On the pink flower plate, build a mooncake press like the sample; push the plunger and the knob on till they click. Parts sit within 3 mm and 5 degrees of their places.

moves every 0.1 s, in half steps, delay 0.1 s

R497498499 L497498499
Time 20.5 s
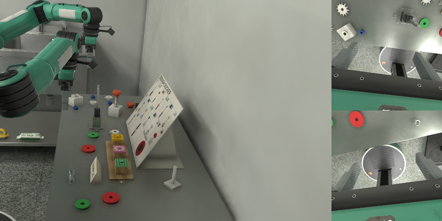C523 R427627547500600500517500401110e417585455 L426621651500600500517500401110e353577706

B504498500
B515492500
R501500497 B529484500
B540478500
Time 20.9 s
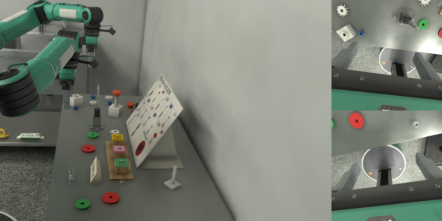C523 R429626546500600500517500401110e419585454 L428620650500600500517500401110e355577705

B545476500
B544476500
B536480500
B523487500
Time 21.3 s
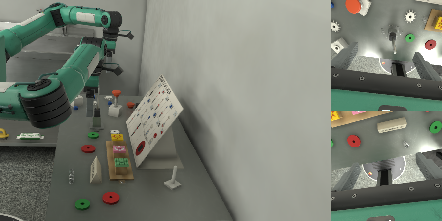C523 R451628539499600500517501401110e438585448 L450621643499600500517501401110e374577699

hold
hold
hold
hold
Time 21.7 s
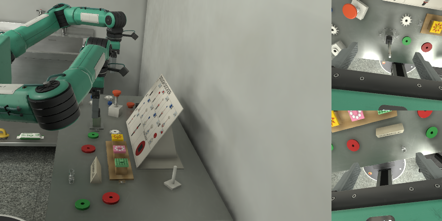C523 R453627538500600500517500401110e444585445 L452620641500600500517500401110e380577697

hold
hold
hold
hold
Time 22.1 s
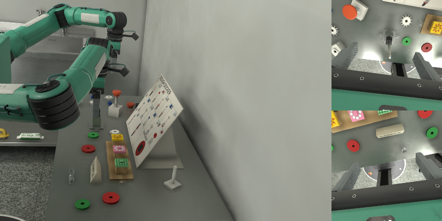C523 R454627538499600500517500401110e444585446 L453621641499600500517500401110e380577697

hold
hold
R508502498
R520506496500500500460
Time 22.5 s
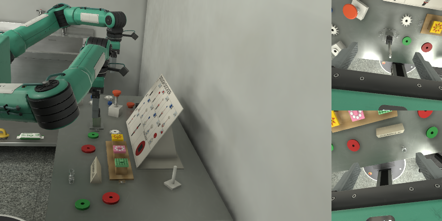C523 R454627538500600500517500401110e444585446 L453621641500600500517500401110e380577697

R540512494500500500460
R559518491500500500460
R580524489500500500464
R597530487
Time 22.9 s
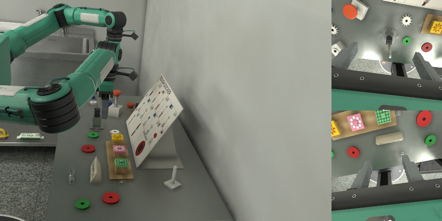C523 R464630537499600500517500401049e445588446 L453621641500600500517500401110e380577697

R606534486e513518520
R609534487
R609534487
R609538487
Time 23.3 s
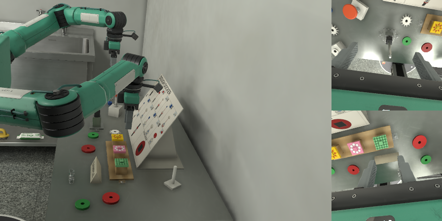C523 R486638534498600500517500401042e447592449 L453621641500600500517500401110e380577697

R609542487
R607542488
R604546487
R602550487
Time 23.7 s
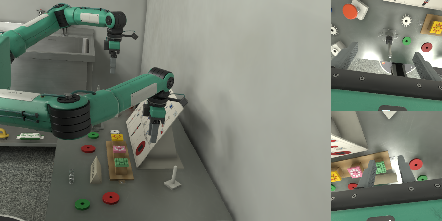C523 R509647532498600500517500401042e451597457 L453621641500600500517500401110e380577697

R592554490
R578554490500500496500
R555552493
R536548495
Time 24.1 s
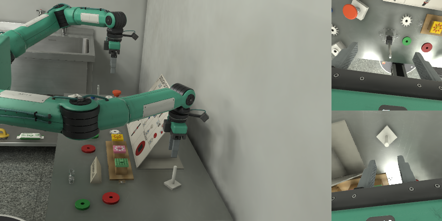C523 R527658530499600500517500401042e455603468 L453621641500600500517500401110e380577697

R519536497
R506522499
R500510500
hold
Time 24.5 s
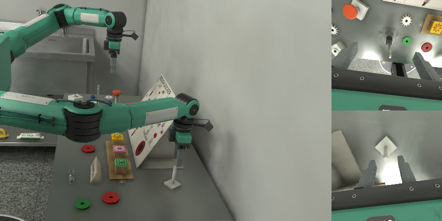C523 R531666529500600500517500401042e456607473 L453621641500600500517500401110e380577697

hold
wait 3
R496494497
hold
R496496497
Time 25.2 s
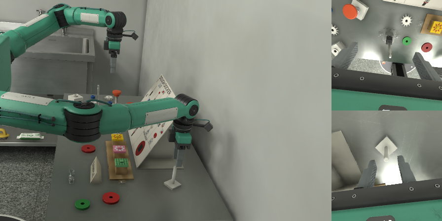C523 R531666529500600500517500401042e456607473 L453621641500600500517500401110e380577697

hold
hold
R496506497
R495516498
R493532499
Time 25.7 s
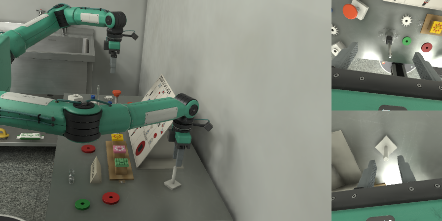C523 R530666529500600500517500401042e456607472 L453621641500600500517500401110e380577697

R494544501
R496556500
R497556499
R496552497
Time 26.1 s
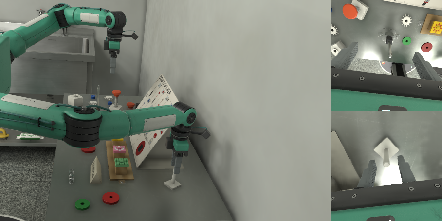C523 R530675530500600500517500401042e456612472 L453621641500600500517500401110e380577697

R499546498
R497538499
R497530499
R497518499
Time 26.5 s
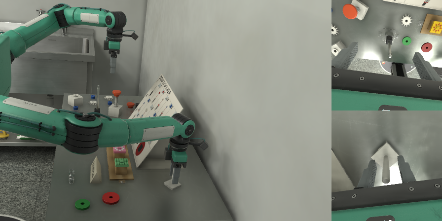C523 R530685529500600500517500401042e455617473 L453621641500600500517500401110e380577697

R497510499
hold
hold
R499498498500500500460
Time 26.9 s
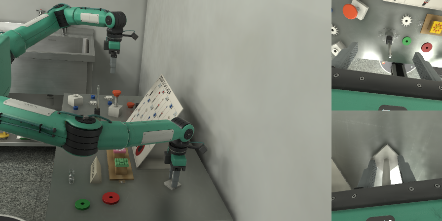C523 R530688529500600500517500401042e455618473 L453621641500600500517500401110e380577697

R499500498500500500460
R497500499500500500464
hold
hold
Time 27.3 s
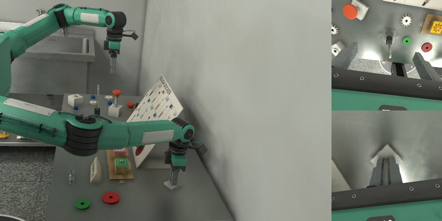C523 R530688530500600500517500401011e455618474 L453621641500600500517500401110e380577697

hold
R499490498 L493502504
R496478497 L485508510500498500472
R493456499500502500500 L475518520500494500500
R484442500500504500500e498468488 L462528531500490500500
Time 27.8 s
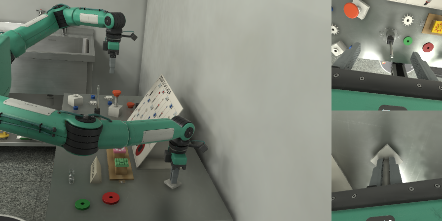C523 R530686529500600500517500401011e455618473 L451622643500600500518500402089e379578698

R460430501500510500500e497460470 L450538547500486500500
R434430504500516500500 L442546556500484500500
R413438510501520502500 L436552559500480500500
R404444520501522502500 L435552562500476500500e420540533
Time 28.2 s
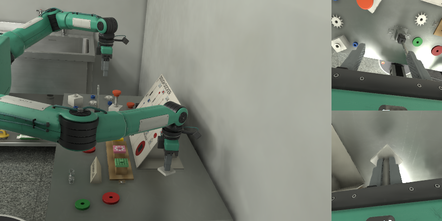C523 R520672530501600500508500400011e454610466 L441631653500600500528500404082e367585704

R401456530501524502500 L434556563500476500500
R402462541501526502500 L432556564500476500500
R404470554501526502500 L432558564501474502500
R409476562500526500500 L434558563502472499500
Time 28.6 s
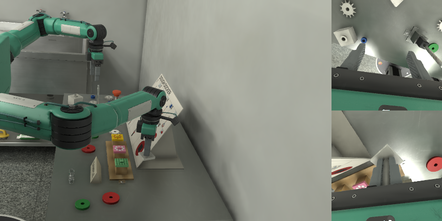C523 R500663537500600500491500400011e452605457 L427643666500600500544500410082e349595711

R413484571500526500500 L435558562502474499500
R421492576501524502500 L435558562500474500500
R434504576501520502500 L435560562501476502500
R449516570500518500500 L438562558501478502500
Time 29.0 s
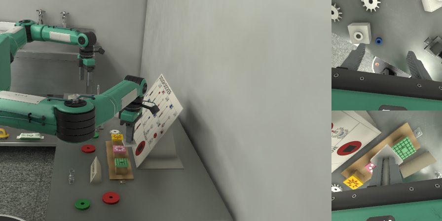C523 R483661552500600500473500404011e453603462 L414655679500600500561500421082e330605712

R467526554500514500500 L443558551500482500500
R480532535502508499500 L453552543500484500500
R491528516502506499500 L462544531502488499500
R496520505 L474536523502492499500
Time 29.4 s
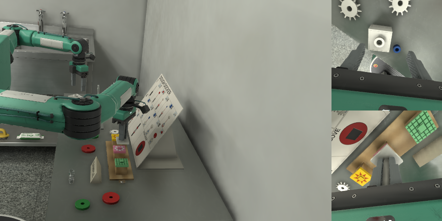C523 R477666563500600500465500406011e455605472 L403668690500600500570500429082e314613710

R499510498 L484526513500494500500e484512495
L492518506
hold
hold
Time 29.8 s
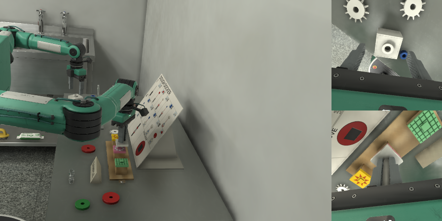C523 R477669563500600500464500407011e456607472 L400673692500600499573500432082e309615709

L498496496502500499500
hold
hold
hold
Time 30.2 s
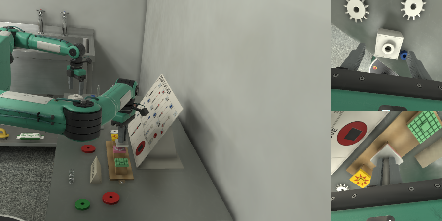C523 R477669563500600500464500407011e456607472 L400673692500600500573500432082e309615709

hold
hold
L498496496
hold
L498496496
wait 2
R493504499
R489508501
R488512502
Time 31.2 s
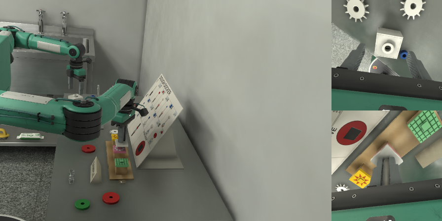C523 R476669564500600500464500407011e456607472 L400673692500600500573500432082e309615709

R489512501501502502500
R493510499
R497506499
hold
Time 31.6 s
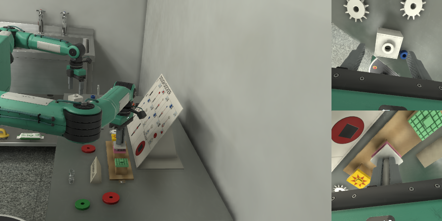C523 R475672564499600500463500407011e456608473 L400673692500600500573500432082e309615709

R497500499
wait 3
R498502496
R499508498
R499510498
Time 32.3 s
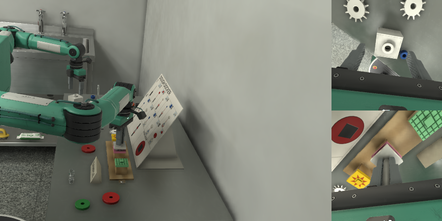C523 R475672564499600500463500407011e456609473 L400673692500600500573500432082e309615709

R499510498
R498510496
R498510496
R498516496e501504506
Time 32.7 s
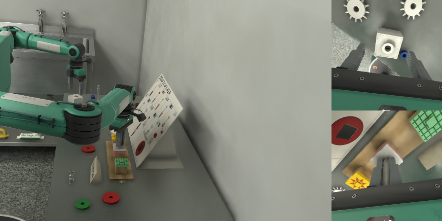C523 R475674564500600500463500407011e456610473 L400673692500600500573500432082e309615709

R498520496e501504506
R498524496
R498530496
R498534496
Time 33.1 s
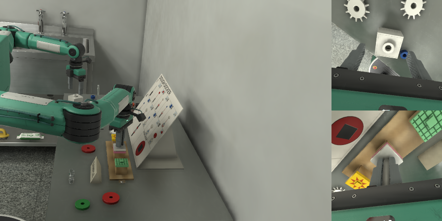C523 R475674564500600501463501407011e456609473 L400673692500600500573500432082e309615709

R498540496
R498544496
R502500499500500500500
R501500497 L502500499
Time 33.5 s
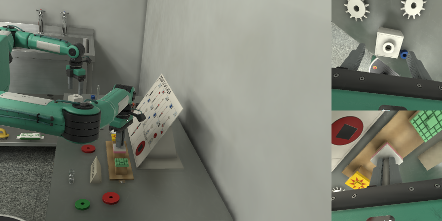C523 R475675564500600500463500407011e456609473 L400673692500600500573500431082e310615709

hold
hold
hold
hold
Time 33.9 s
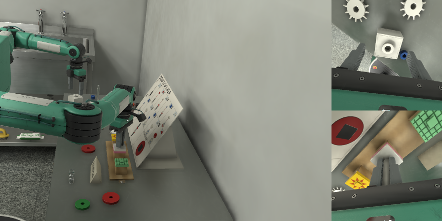C523 R475674564500600500463500407011e456609473 L400673692500600500573500432082e309615709

R498498496
R498496496
R498494496
hold
hold
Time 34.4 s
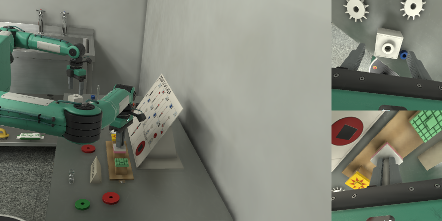C523 R475674564500600500463500407011e456609473 L400673692500600500573500432082e309615709

hold
R497500499
R497502499500500500520
hold
hold
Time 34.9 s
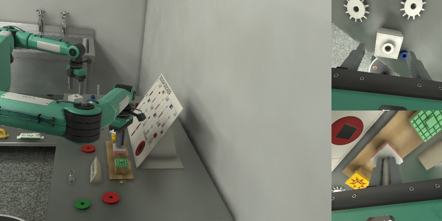C523 R475674564500600500463500407012e456609473 L400673692500600500573500432082e309615709

R498500496
hold
hold
R499498498
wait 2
R499488498 L500504496
R499476498 L501512493
R499456498 L500522491
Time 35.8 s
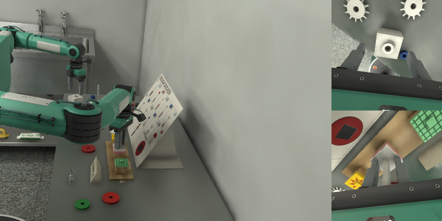C523 R475674564500600500463500407031e456609473 L400673692500600500573500432082e309615709

R496440497 L499530489
R497426499 L498530492
R496424497500500500515 L498524496
R493428490 L499514498
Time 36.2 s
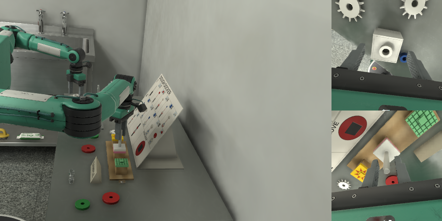C523 R475663564500600500463500407031e455603472 L400679690500600500573500431082e310614709

R484436479 L499508498500500500468
R468458456 L499502498
R451482438 L499500498
R439506419
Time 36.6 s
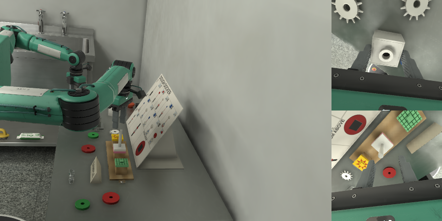C523 R472650560500600500464500407046e454597468 L401682690500600500573500431055e311614709

R432522411e473506415
R431534410
R431540412
R432548414
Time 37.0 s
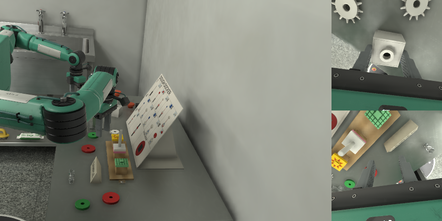C523 R459654543501600501463501407046e448598450 L401682690500600500573500431055e311614709

R434550415
R439550424
R446548433
R458546447
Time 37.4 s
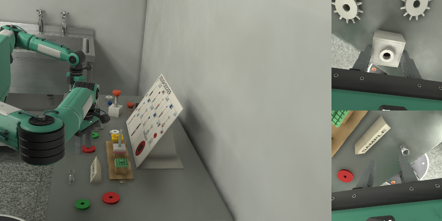C523 R446664526500600501463501407046e440604433 L400682690500600500573500431055e311614709

R470540461
R483532477
R492522489
R495510496
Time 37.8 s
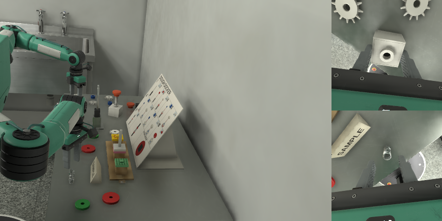C523 R439672518500600500463500407046e434609425 L400682690500600500573500431055e311614709

hold
hold
hold
L496490497
L498478496
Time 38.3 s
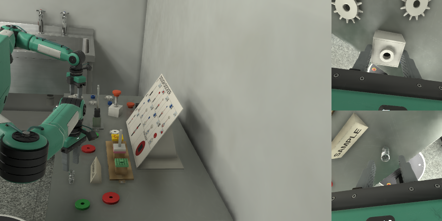C523 R439674517500600500463500407046e433610425 L401682690500600500573500431055e311614709

L497464490500502500500
L498458479
L498456454500504500500
L498460428500506500500
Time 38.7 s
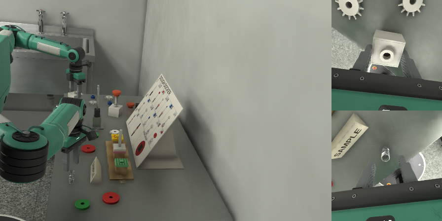C523 R439674517500600500463500407046e433610425 L400676689500600500572500431055e310614709

L502460406500510500500
L507462394500512500500
L513464389500512500500
L519466388500512500500
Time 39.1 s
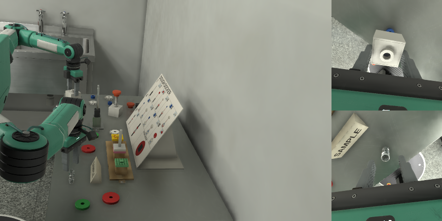C523 R439674517500600500463500407046e433610425 L401668671500600500568500427055e318611711

Re502500499 L525466389498514501500e612452506
L530466391498516501500e623442498
Re502494504 L536466393500516500500
L537468392500516500500
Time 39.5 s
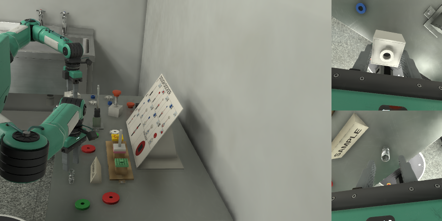C523 R439674517500600500463500407046e433610425 L405662652500600500561500421055e340601712

L543466393497514499500
L547470398497516499500
L554470401497516499500
L559470403500516500500
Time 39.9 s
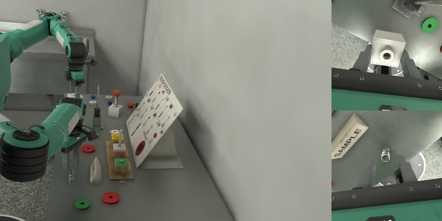C523 R439674517500600500463500407046e433609425 L415655627500600500551500414055e368589705

L563470405499516498500
L566472408499516498500e603466425
L569472413499516498500e592470422
L573472416499516498500e585476421
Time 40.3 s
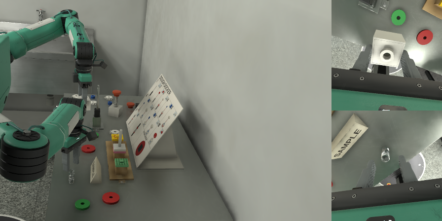C523 R439674517500600500463500407046e433609425 L429649608500600500541500409055e391582691

L578476420499514498500e578486420
L582478424499514498500e571490421
L587480429500514500500e565496422
L588480435500512500500e560500421
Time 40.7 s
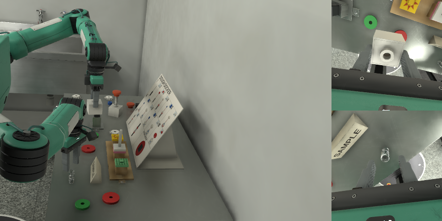C523 R439674517500600500463500407046e433609425 L445644591500600501531500405055e408577674

L585484443499510498500e550504428
R498498501 L580488450499508498500e542506434
L567496464499506498500
L553502476499506498500
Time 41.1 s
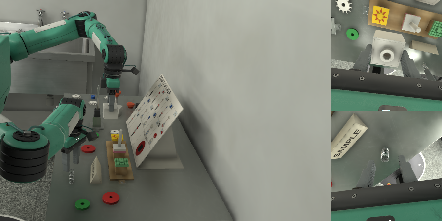C523 R439674517500600500463500407046e433609425 L463641579500600500523500403055e419577659

L535506488
L518508495
hold
L501500502
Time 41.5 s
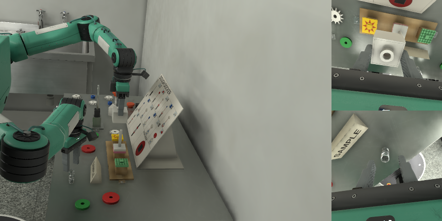C523 R439674517500600500463500407046e433609425 L472643575500600500521500402055e423579653

hold
hold
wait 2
L496498505
L494498506
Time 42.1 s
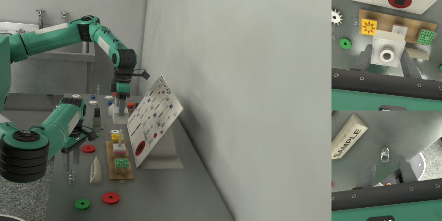C523 R439674517500600500463500407046e433609425 L472643575500600500521500402055e423580653

L496498505
hold
hold
L500500491
L503500480
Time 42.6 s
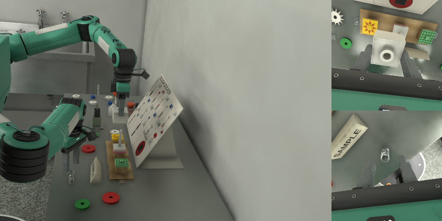C523 R439674517500600500463500407046e433609425 L472643575500600500521500402055e423580653

L508502464500502500500
L510508451
L509524457e520512457
L506540472e516518471
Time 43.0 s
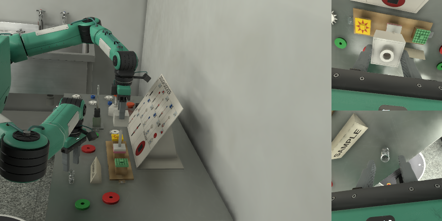C523 R439674517500600500463500407046e433609425 L474644569500600500520500402055e426581647

L500548491e511524487
L497546499
L496536502
L498528501
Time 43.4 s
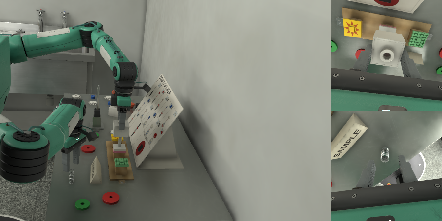C523 R439674517500600500463500407046e433609425 L475653565500600500520500402055e428585643

L498522501
L498520501
L496520502
L496520502
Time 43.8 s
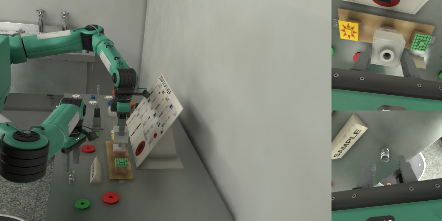C523 R439674517500600500463500407046e433609425 L475659565500600500520500402055e429588643

L498522501
L498524501
L498528501
L496532502e504514495
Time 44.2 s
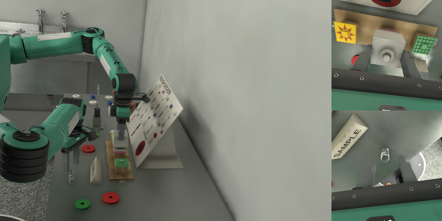C523 R439674517500600500463500407046e433609425 L475664565500600500520500402055e429591643

L496536502
L498536501
L498538501
L499534503
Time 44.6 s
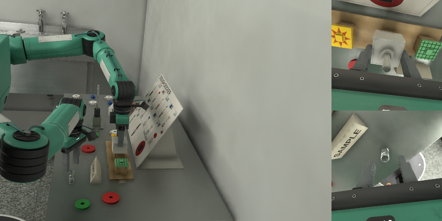C523 R439674517500600500463500407046e433609425 L475671565500600500520500402055e430594642

L499524503
L496514502
hold
hold
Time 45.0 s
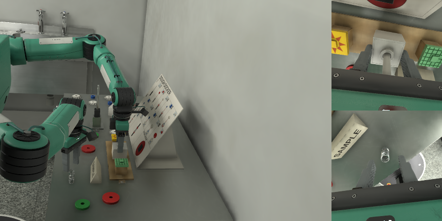C523 R439674517500600500463500407046e433609425 L475677565500600500520500402055e431597642

L498502501
hold
L498498501
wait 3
L496498502500500500520
hold
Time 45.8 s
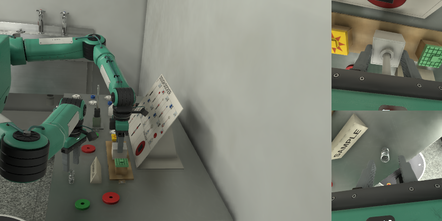C523 R439674517500600500463500407046e433609425 L475677565500600500520500402055e431597642

hold
hold
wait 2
R499508503 L498490501
R499520503 L498480501
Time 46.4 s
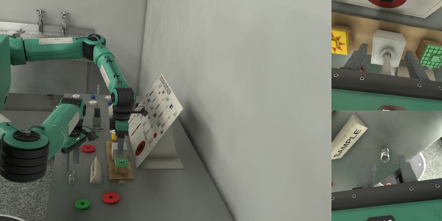C523 R439674517500600500463500407046e433609425 L475677565500600500520500402075e431597642

R499538503 L498460501
R499548503 L498442501
R499548503 L498428501
R499538503 L496424502500502500500e492460502
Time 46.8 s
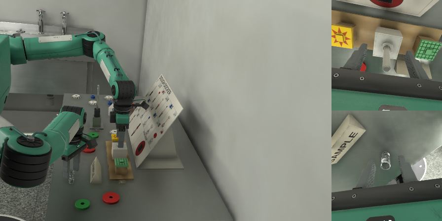C523 R439683517500600500463500407046e434613425 L475668565500600500520500402075e430594643

R498524501 L496426505
R498514501500500500467 L497430511500500500495
R498506501 L498442535
L498456564
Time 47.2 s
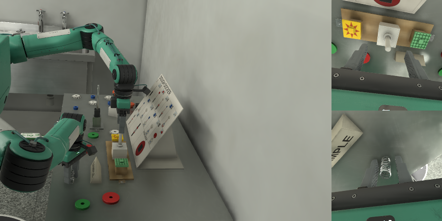C523 R439688517500600500463500407023e434616426 L475653566500600500519500402070e428586644

L499472591e468486567
L497484606
L498492615
L496498616
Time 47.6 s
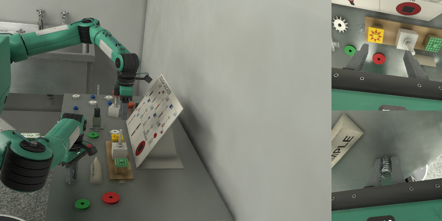C523 R439688518500600500463500407018e434616426 L474648585500600500519500402070e422583657

L496502616e454510575
L496504616e453508568
L499506616e451510565
R498500501 L498510615e451516560
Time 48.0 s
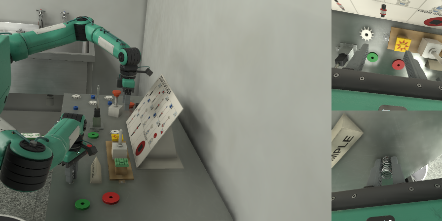C523 R439688518500600500463500407018e434616426 L474649609500600500519500402070e412585673

L498512615e452518555
L498512615e452518550
L498514615e454514545
L497514613
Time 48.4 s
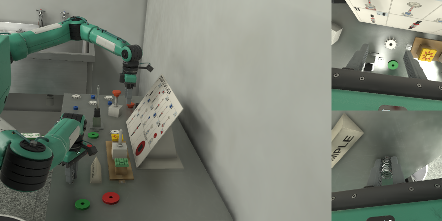C523 R439688518500600500463500407018e434616426 L474652632500600500519500402070e401588686

L497516613
L497518613
L498520612e465520528
L498522610e469516523
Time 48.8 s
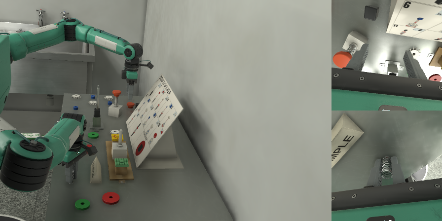C523 R439688518500600500463500407018e434616426 L473656656500600500519500402070e391592694

L498522610e470516520
L498524610501500497500e475520518
L497528608e482520514
L497532606e487516509
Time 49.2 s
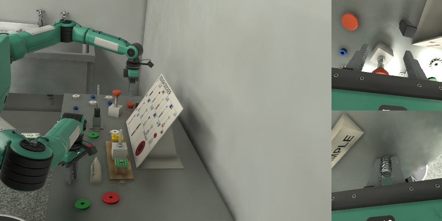C523 R439688518500600500463500407018e434616426 L473661679500600500519500402070e384596699

L499536596
L497538583
L497538563
L498536544
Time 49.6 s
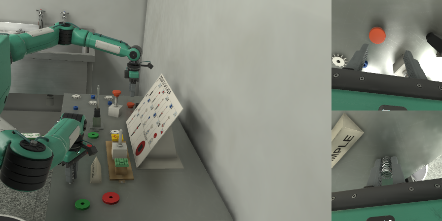C523 R439688518500600500463500407018e434616426 L473669698500600500519499402070e381600701

L499528523
L498518508
L498508501
hold
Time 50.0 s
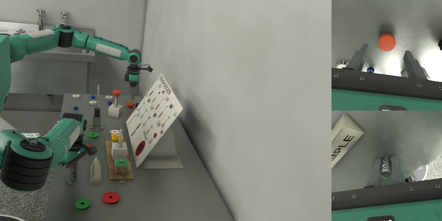C523 R439688518500600500463500407018e434616426 L473675703500600500519500402070e381603702

hold
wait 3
L500496496
hold
L500496496
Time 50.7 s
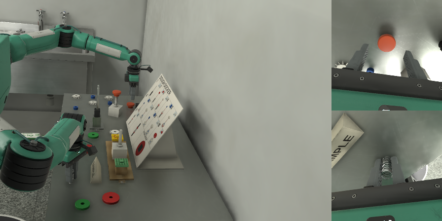C523 R439688518500600500463500407018e434616426 L473675703500600500519500402070e381603702

hold
hold
R497490499
R497480499
R501464502
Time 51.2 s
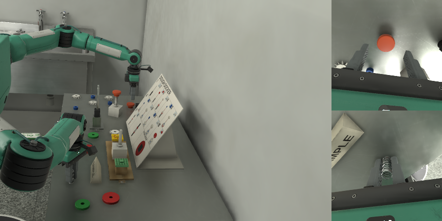C523 R439687518500600500463500407018e434616426 L473675703500600500519500402070e381603701

R506452506
R519442524e520468525
R533440541
R545438555
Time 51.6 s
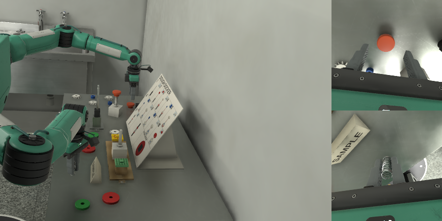C523 R441678520500600500463500407018e436611428 L473675703500600500519500402070e381603701

R554438562
R555440566
R556442567
R557444569
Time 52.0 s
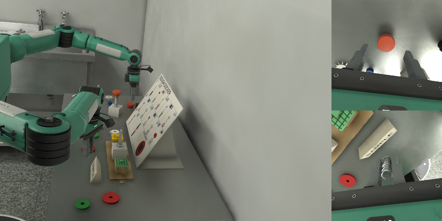C523 R452666533499600500463500407018e444605440 L473675703500600500519500402070e381603701

R559446568
R560450570e529474575
R557452569e525474577
R553460565e521480573
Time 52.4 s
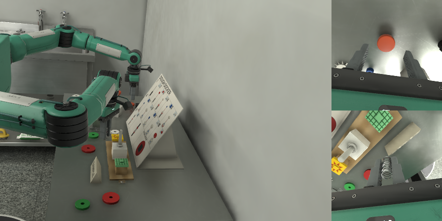C523 R464655547499600500463500407018e451600455 L473675703500600500519500402070e381603701

R548468556e517486570
R541480546
R530490536
R518502520
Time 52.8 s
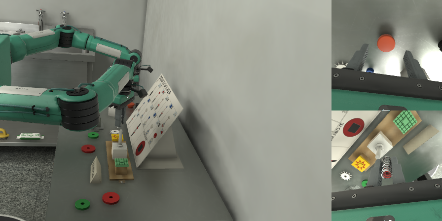C523 R475648560499600500463500407018e454596469 L473675703500600500519500402070e381603701

R509508509
R503508501
hold
hold
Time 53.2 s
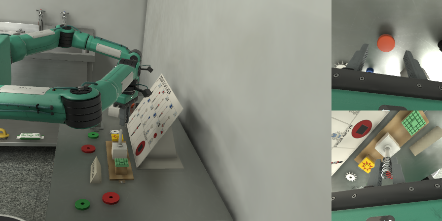C523 R478650563499600500463500407018e455597472 L473675703500600500519500402070e381603701

hold
R496500497
R493502499
R488504499
R488506499
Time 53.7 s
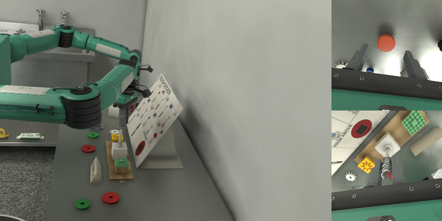C523 R477650563499600500463500407018e455597472 L473675703500600500519500402070e381603701

R491506500
R493508499
R495508498
R496510497
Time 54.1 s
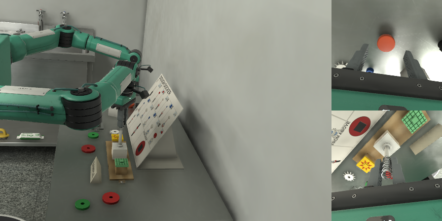C523 R475652564500600500463500407018e455598472 L473675703500600500519500402070e381603701

R499510498
R499510498
R499510498
R497510499
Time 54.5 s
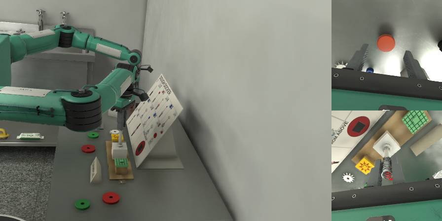C523 R475654564500600500463500407018e455599472 L473675703500600500519500402070e381603701

R496508497
R498502496499500498500
hold
R499498498
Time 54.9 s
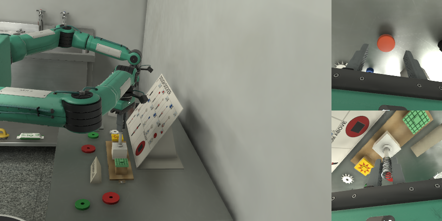C523 R475656564500600500463500407018e455600472 L473675703500600500519500402070e381603701

hold
R499504498
R498510496
R496522497
R496536497
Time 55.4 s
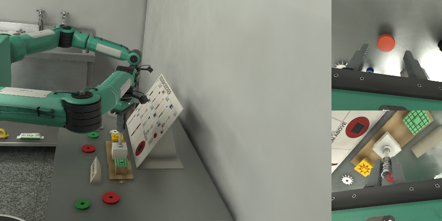C523 R475657564500600500463500407018e455601473 L473675703500600500519500402070e381603701

R499546498
R499546498
R499538498
R497526499
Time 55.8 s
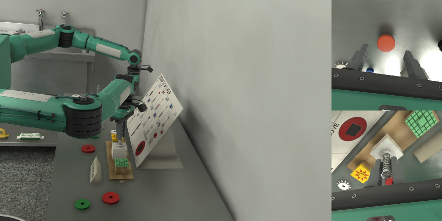C523 R475666564500600500463500407018e456605473 L473675703500600500519500402070e381603701

R499514498
hold
hold
R498500496500500500520
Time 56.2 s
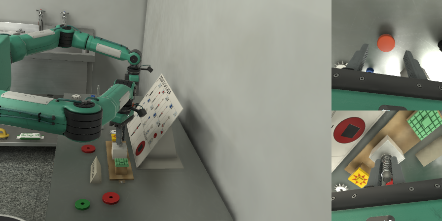C523 R475670564500600500463500407018e456607473 L473675703500600500519500402070e381603701

hold
hold
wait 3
R499488498 L496504497
R499476498 L496512497
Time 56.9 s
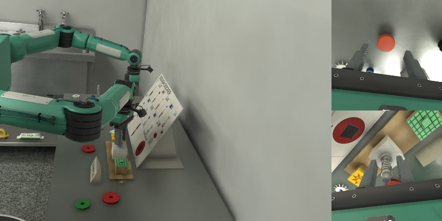C523 R475670564500600500463500407038e456607473 L473675703500600500519500402070e381603701

R497458499 L495528496
R497444499 L495538496
R498436496 L495542496e517514493
R496438493 L496538497
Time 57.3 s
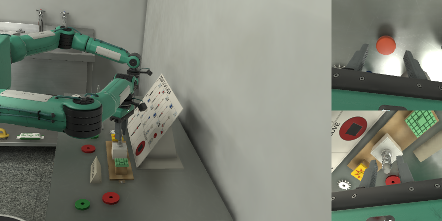C523 R475662564500600500463500407038e456604473 L472681702500600500519500402070e381605701

R487448475 L498532496
R476460454e490478460 L497526499
R462472429e482482432 L499514498
R451480413 L498506496500500500460
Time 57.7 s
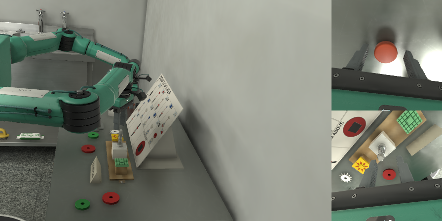C523 R473652560500600500463500407038e454598468 L472688702500600500519500402070e383607701

R446486404 L498502496500500500460
R446488399 L497500499500500500460
R446492399 L497498499500500500460
R446496402 L497498499500500500490
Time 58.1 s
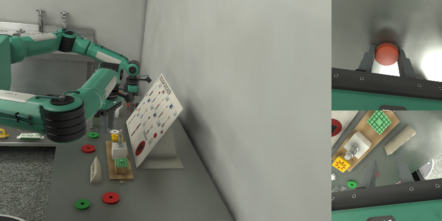C523 R463648541501600500463500407038e448597449 L472690702500600500519500402042e383608701

R449498409 L499498498502500499490
R454498418e450504423 L499498498502500499490
R462498432e455502438
R470500448e464502454
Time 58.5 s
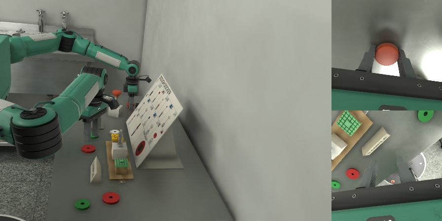C523 R453648522501600500463500407038e437598430 L472690702501600500519500402042e383608701

R481500465
R488500477
R493498488
hold
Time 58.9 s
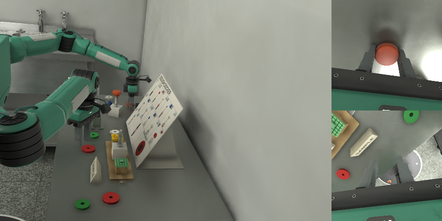C523 R449648514500600500463500407038e431598423 L472690702501600500519500402042e383608701

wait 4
L497500499
hold
hold
L497490499
L497478499
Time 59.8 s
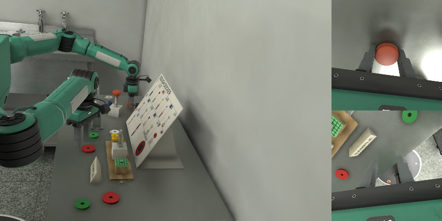C523 R448648513500600500463500407038e431598422 L472690702501600500519500402042e383608701

L498458496
L499440489
L501424468
L501420443e509466495
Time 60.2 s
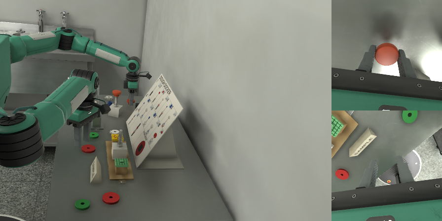C523 R449648514500600500463500407038e431598422 L472682702501600500519500402042e381605702

L502428419e511464492
L503438403e518470488
L504450396e524478485
L503456394498500501500e531482481
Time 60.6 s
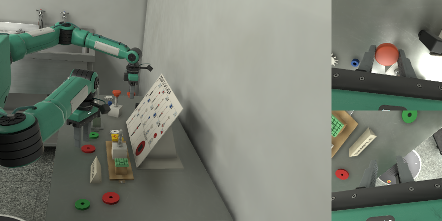C523 R448648513500600500463500407038e431598422 L473669689501600501519500402042e382599701

L502464393e532480479
L501468391
L502470390
L504472389
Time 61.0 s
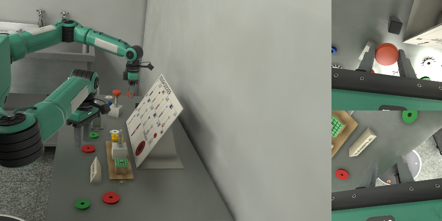C523 R449648513500600500463500407038e431598422 L474660665501600500519500402042e388594697

L504474389e550482462
L502478388e553478456
L502480388
L502482388
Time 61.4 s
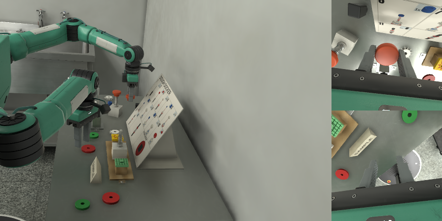C523 R449648513500600500463500407038e431598422 L475655642500600500519500402042e397590690

L504482389
L503484387e555486441
L502486388e556482434
L502486388
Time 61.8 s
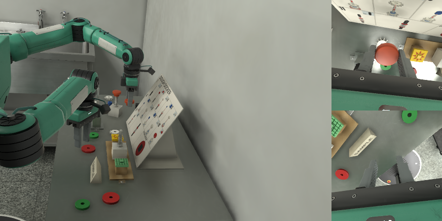C523 R449648513500600500463500407038e431598422 L477652619500600500519500402042e407588680

L502488388
L502488388498500501500
L502490390e550494419
L503494392500500500500e544492417
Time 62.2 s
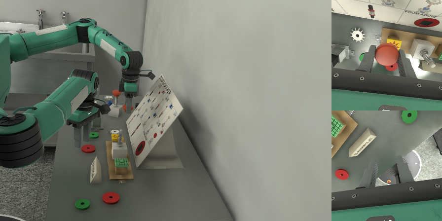C523 R449648513500600500463500407038e431598422 L477650595500600500519500402042e418585665

L503496399e539496420
L501500409e534506428
L500504428e526506438
L500508445
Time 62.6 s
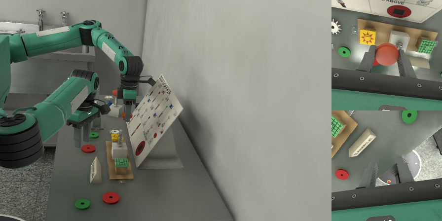C523 R449648513500600500463500407038e431598422 L479649576500600501519501402042e426584649

L500510466
L498510483
L497506495
hold
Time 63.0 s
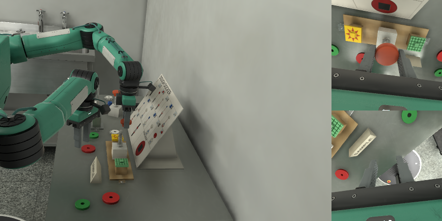C523 R449648513500600500463500407038e431598422 L479652565500600500519500402042e428585642

hold
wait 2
L497498504
hold
L497498504
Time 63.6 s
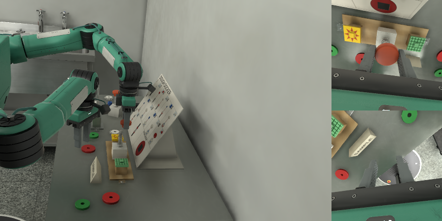C523 R449648513500600500463500407038e431598422 L479652565500600500519500402042e429586642

hold
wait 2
L489500501
L481502499
L477504499
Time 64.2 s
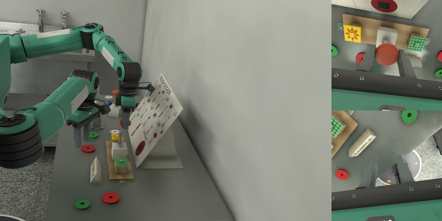C523 R449648513500600500463500407038e431598422 L478652565500600500519500402042e428586643

L478506498
L486508499
L494506501
hold
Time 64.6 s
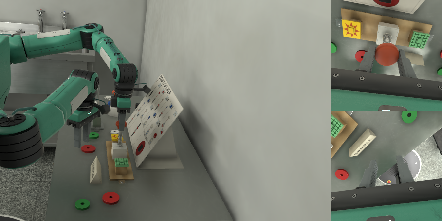C523 R449648513500600500463500407038e431598422 L475654565500600500519500402042e428586644

L498500501
hold
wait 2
L496502502
L496508502
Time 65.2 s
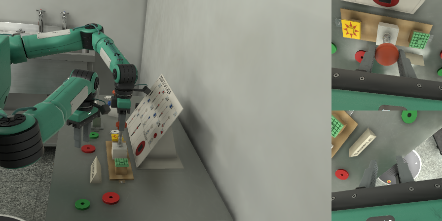C523 R449648513500600500463500407038e431598422 L475654565500600500519500402042e428586644

L496510502
L498510501
L498510501
L496512502
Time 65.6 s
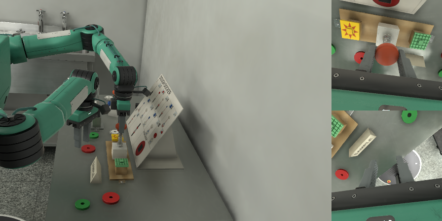C523 R449648513500600500463500407038e431598422 L475657565500600500519500402042e428587644

L496510502
L497510504
L499512503
L499516503e503506494
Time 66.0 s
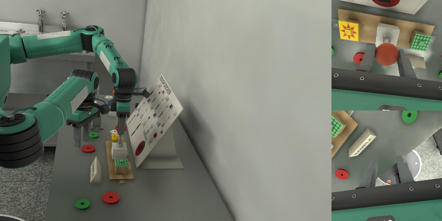C523 R448648513500600500463500407038e431598422 L475658565501600500519500402042e429589644

L499520503
L497526504
L497530504
L497534504
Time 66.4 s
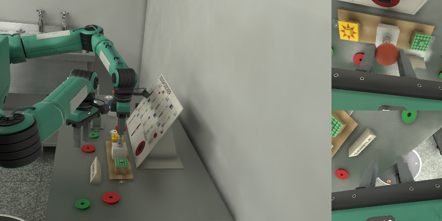C523 R448648513500600500463500407038e431598422 L475658565501600500519499402042e429588644

L497538504
L497544504
L501500502500500500500
L499500503501500502500
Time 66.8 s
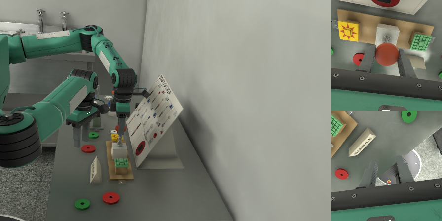C523 R448648513500600500463500407038e431598422 L475658565501600500519499402042e429589644

hold
hold
hold
hold
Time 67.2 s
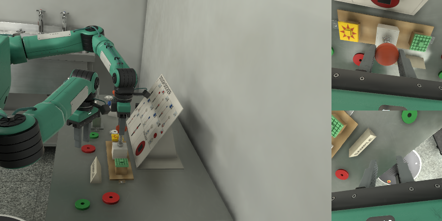C523 R449648513500600500463500407038e431598422 L475658565501600500519499402042e429589644

L495498503
L495494503
L495494503501500502500
L496494502
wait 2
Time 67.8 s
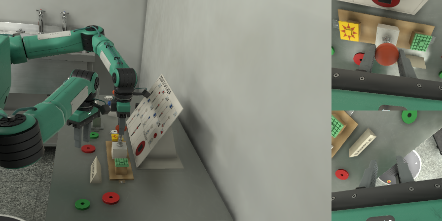C523 R449648513500600500463500407038e431598422 L475658565501600500519500402042e429588644

hold
L496498502
L496500502500500500521
hold
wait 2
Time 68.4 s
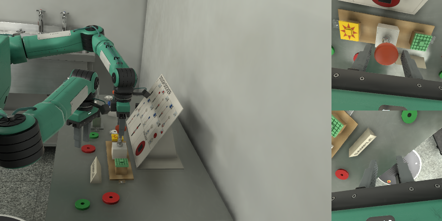C523 R449648513500600500463500407038e431598422 L475658565501600500519500402063e429588644

hold
hold
L498490501
L498480501
L496464502
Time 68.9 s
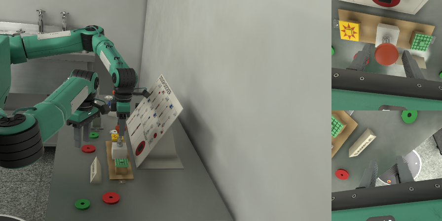C523 R449648513500600500463500407038e431598422 L475658565501600500519500402063e429588644

L492452502
L478438505e489466506
L463430506e483460516
L450434508e482464521
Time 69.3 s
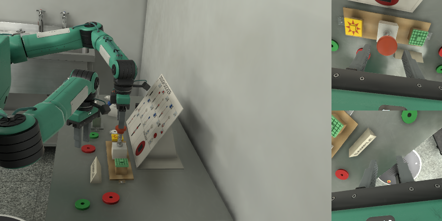C523 R449648513500600500463500407038e431598422 L473649565501600500519500402063e427583645

L444448510e481470524
L449462511e484476520
L459472508
L472480506499500503500
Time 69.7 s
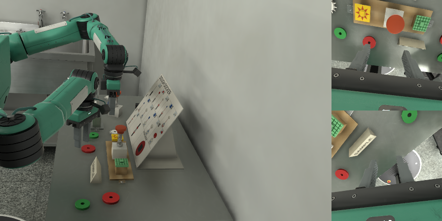C523 R448648513500600500463500407038e431598422 L463638567501600500519500402063e423576650

L481488503
hold
hold
L496498502
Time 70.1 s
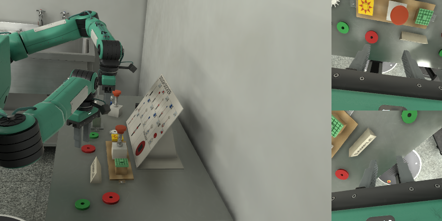C523 R449648513500600500463500407038e431598422 L459635567500600500519500402063e422575651

hold
hold
hold
hold
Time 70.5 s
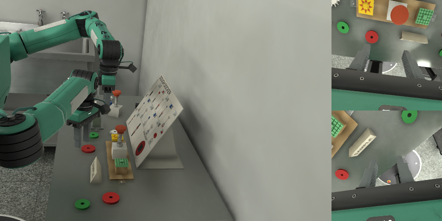C523 R449648513500600500463500407038e431598422 L459635567500600500519500402063e422574651

hold
hold
hold
hold
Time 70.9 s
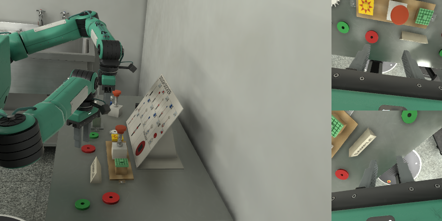C523 R449648513500600500463500407038e431598422 L459635567500600500519500402063e422574651

done
